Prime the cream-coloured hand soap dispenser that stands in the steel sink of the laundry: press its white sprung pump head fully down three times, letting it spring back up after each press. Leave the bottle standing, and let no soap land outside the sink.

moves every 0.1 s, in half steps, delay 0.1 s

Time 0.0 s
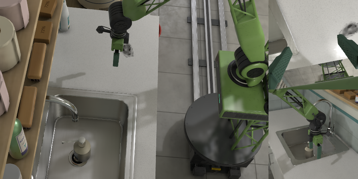C558 R518879525500600500505500600104e607742535

hold
B500500505
B500500519
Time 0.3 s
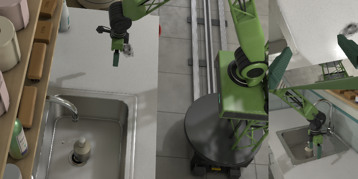C558 R518879525500600500505500600104e607742535

B500500536
B500500550
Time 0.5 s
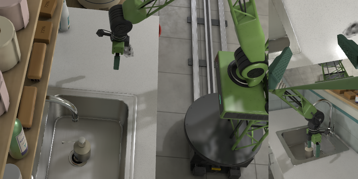C558 R519879518500600500501500600104e607742533

B500500560
B500500563
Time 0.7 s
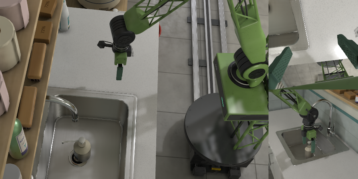C558 R522879504500600500493500600104e608742526

B500500560
B500500552
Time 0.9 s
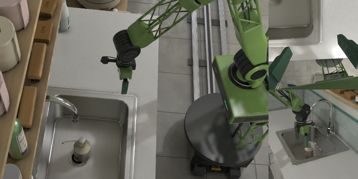C558 R526879487500600500483500599104e610742518

B500500539
B500500523
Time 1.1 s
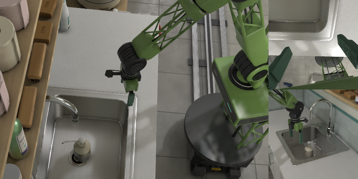C558 R531879474500600500475500597104e613742511

hold
hold
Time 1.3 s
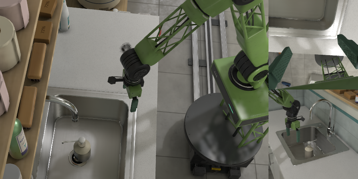C558 R533879469500600500473500596104e614742507

hold
hold
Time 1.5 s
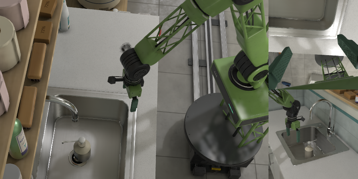C558 R533879470500600500473500596104e614742507

hold
R485512489496498509460
R466526477492496518460
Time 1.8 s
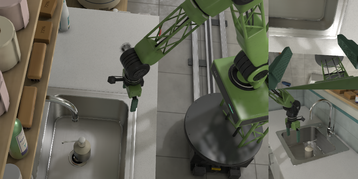C558 R533879470500600500473500596104e614742507

R452538466490494524460
R441544461487492529460
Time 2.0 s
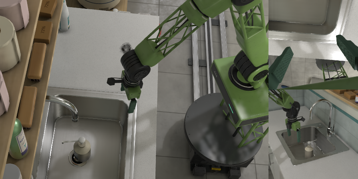C558 R529881468493600497471501596093e613743506

R436550457486492533460
R434552456485492535460
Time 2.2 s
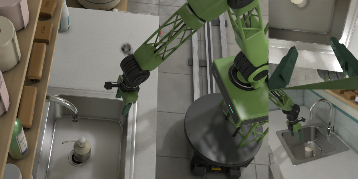C558 R523886463483598492468502595065e609745504

R432550455485492535460
R432550455485492535463
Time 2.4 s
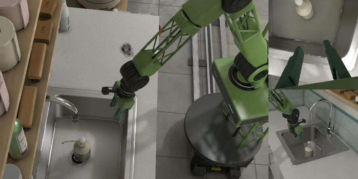C558 R515892458471595486465503594037e605748501

R430552455487492536500
R428550454487492536500
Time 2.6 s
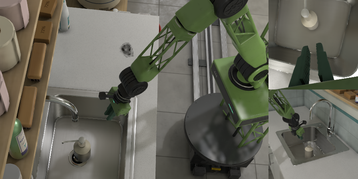C558 R508898453460590480462503592008e599752498

R435546459488494532500
R443538466490494528500
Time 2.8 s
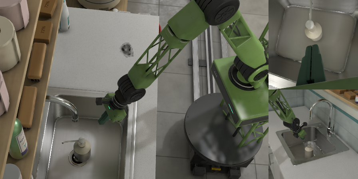C558 R500903448450583475459502591000e592757494

R455530474492496523500
R467522481495498517500
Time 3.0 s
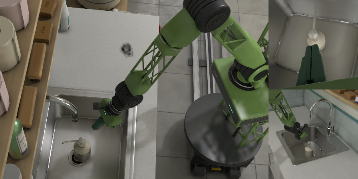C558 R494908445442576471457501590000e586762491

R482510490
hold
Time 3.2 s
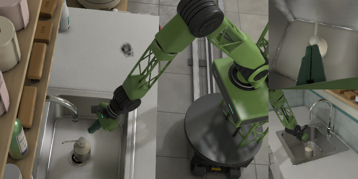C558 R490910442438572469456500590000e582765489

hold
R500500500
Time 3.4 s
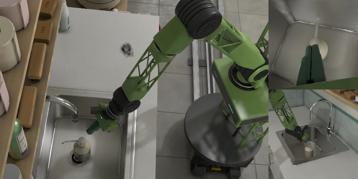C558 R489911442437571469456500590000e582766488

R496502498
R483504493
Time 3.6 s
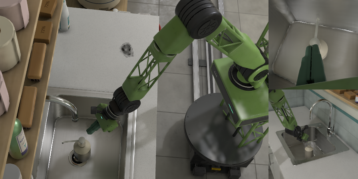C558 R489911442437571469456500590000e582766488

R471508487
R465516485
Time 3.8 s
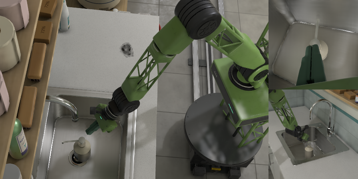C558 R488911442437571469456500590000e581767488

R466520483
R475524487
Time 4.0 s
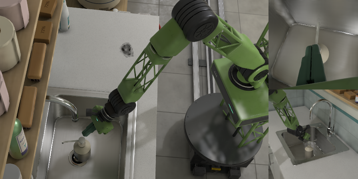C558 R484913440437571469456500590000e578769487

R485526494
R493526497
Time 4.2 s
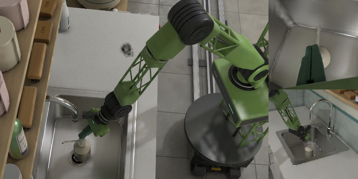C558 R481915438437571469456500590000e575772485

R496526498
R500522500
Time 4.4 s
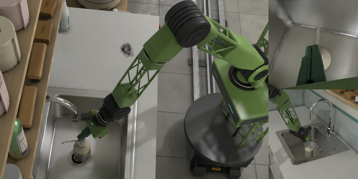C558 R480918438437571469456500590000e573774484

R500520500
R502518501
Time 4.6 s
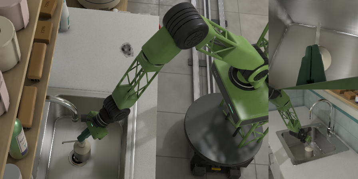C558 R480921438437571469456500590000e572776484

R500518500
R500516500
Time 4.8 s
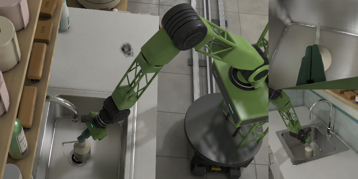C558 R480922438437571469456500590000e571777483

R500516500
R500518500
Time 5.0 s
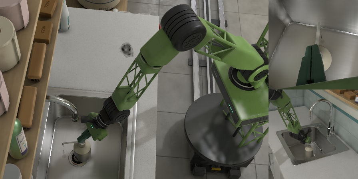C558 R480923438436570469456500590000e570777483

R500520500
hold
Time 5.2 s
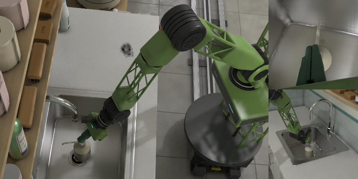C558 R480923438436570468456500590000e570778483

hold
hold
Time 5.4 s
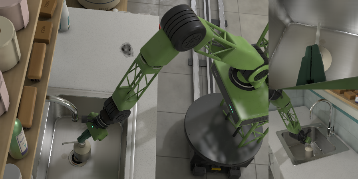C558 R480923438436570468456500590000e570778483

hold
hold
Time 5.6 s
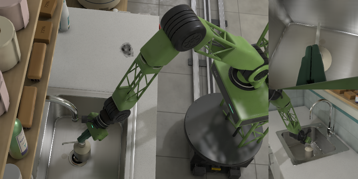C558 R480923438436570468456500590000e570778483

R502506501
R502490501
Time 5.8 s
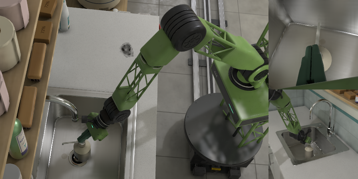C558 R480923438436570468456500590000e570778483

R500474500
R500470500
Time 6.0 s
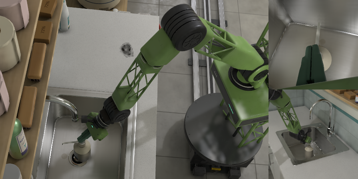C558 R480922438436570469456500590000e571777483

R500482500
R500494500
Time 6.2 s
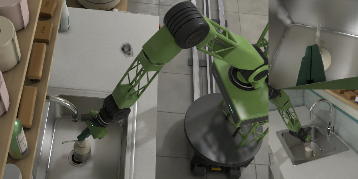C558 R480918438437571469456500590000e573774484

R500510500
R500520500
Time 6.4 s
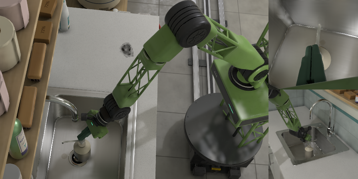C558 R480918438437571469456500590000e574774485

R500522500
R500520500
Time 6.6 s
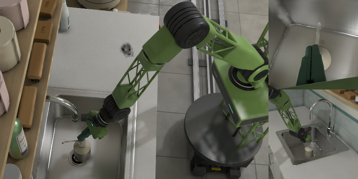C558 R480920438437571469456500590000e572775484

R500520500
R500518500
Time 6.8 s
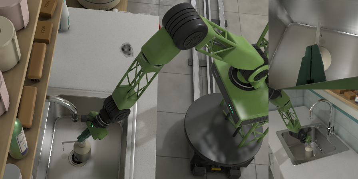C558 R480921438437571469456500590000e571776483

R500516500
R500516500
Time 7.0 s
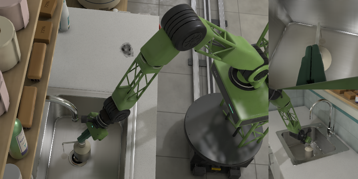C558 R480923438436571469456500590000e571777483

R500518500
R500520500
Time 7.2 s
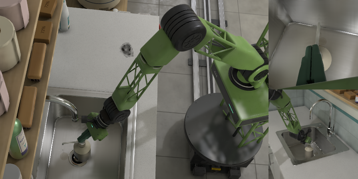C558 R480923438436570468456500590000e570777483

R500522500
R500518500
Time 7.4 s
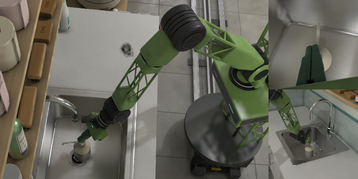C558 R480923438436570468456500590000e570778483

R500506500
R500490500
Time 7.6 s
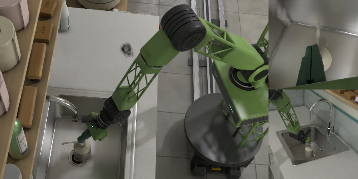C558 R480923438436570468456500590000e570778483

R500474500
R500470500
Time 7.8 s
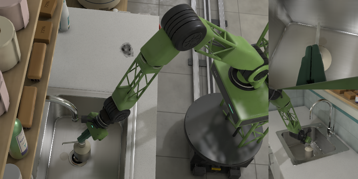C558 R480922438437571469456500590000e571777483

R500482500
R500494500
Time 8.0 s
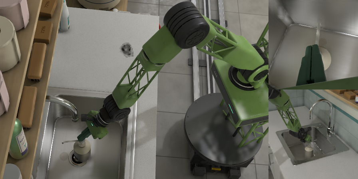C558 R480918438437571469456500590000e573774484

R500510500
R500520500
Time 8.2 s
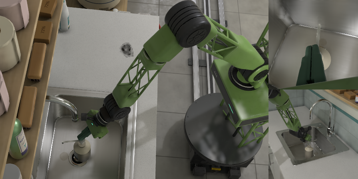C558 R480918438437571469456500590000e574774485

R500522500
R500520500
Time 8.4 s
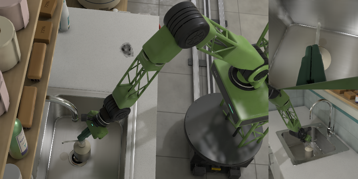C558 R480920438437571469456500590000e572775484

R500518500
R500518500
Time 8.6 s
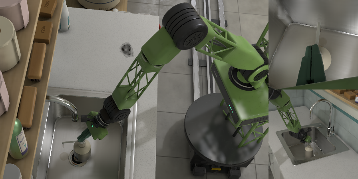C558 R480921438437571469456500590000e571776483

R500516500
R500518500
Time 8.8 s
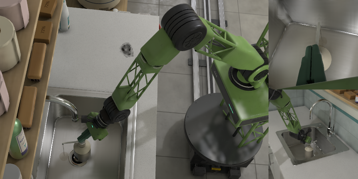C558 R480922438436571469456500590000e571777483

R500518500
R500520500
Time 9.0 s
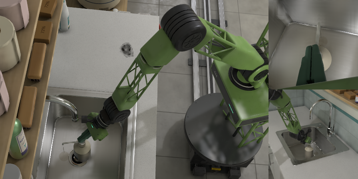C558 R480923438436570468456500590000e570777483

R500522500
hold
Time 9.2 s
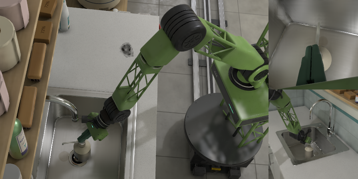C558 R480923438436570468456500590000e570778483

hold
hold
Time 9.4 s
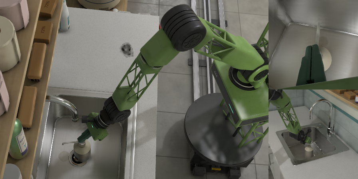C558 R480923438436570468456500590000e570778483

R502504501
R506484502
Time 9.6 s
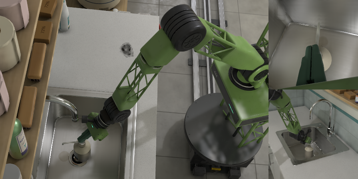C558 R480923438436570468456500590000e570778483

R515458506
R527442514500500500540
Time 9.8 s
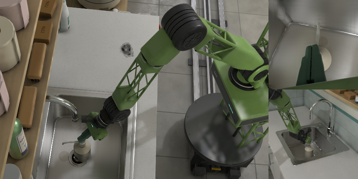C558 R480921438436570469456500590000e572776484

R541436520500500500540
R553436528500500500540
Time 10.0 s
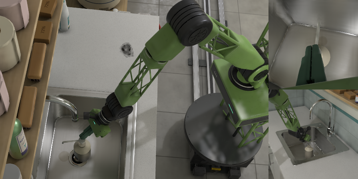C558 R483915439436570469456500590004e576771486

R563444532500500500540
R568452534501500498540
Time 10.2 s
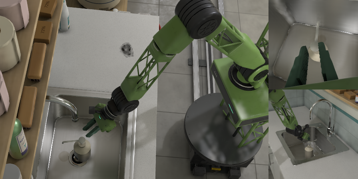C558 R489908442436570469456500590030e583765489

R572456535501500498540
R572460535500500500540
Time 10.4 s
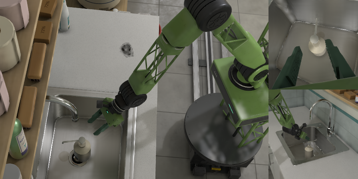C558 R496902446436571469456500590058e590759493

R566468533500500500531
R557474529
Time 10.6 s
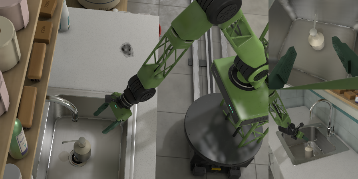C558 R505898450436570469456500590087e597753496

R544480524
R532486516
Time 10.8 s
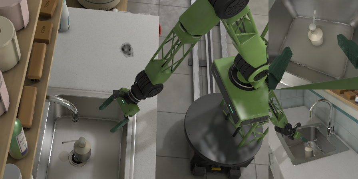C558 R511895454436570469456500590104e603749499

R517494507
R506498502
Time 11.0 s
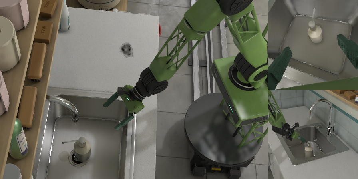C558 R515893455436570469456500590104e606747501

hold
hold
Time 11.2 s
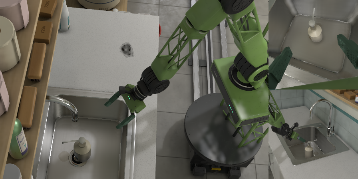C558 R516892456436570469456500590104e607747501

hold
hold
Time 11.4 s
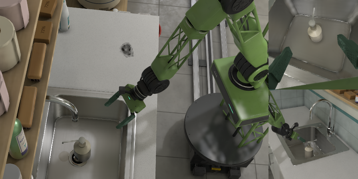C558 R516892456436571469456500590104e607747501

hold
hold
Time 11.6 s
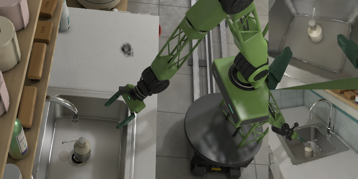C558 R516893456436571469456500590104e607747501

hold
hold
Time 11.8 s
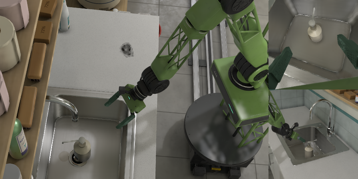C558 R516893456436571469456500590104e607747501

hold
hold
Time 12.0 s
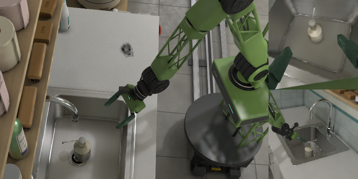C558 R516893456436571469456500590104e607747501

hold
hold
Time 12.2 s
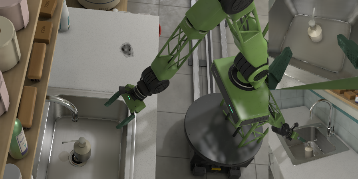C558 R516893456436571469456500590104e607747501

hold
hold
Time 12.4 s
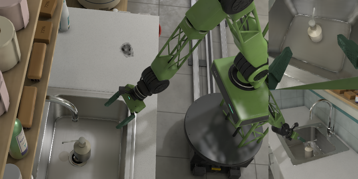C558 R516893456436571469456500590104e606747501

hold
hold
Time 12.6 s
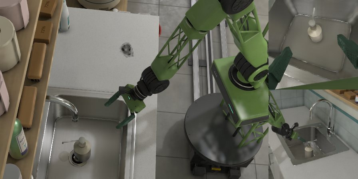C558 R516893456436571469456500590104e606747501

done
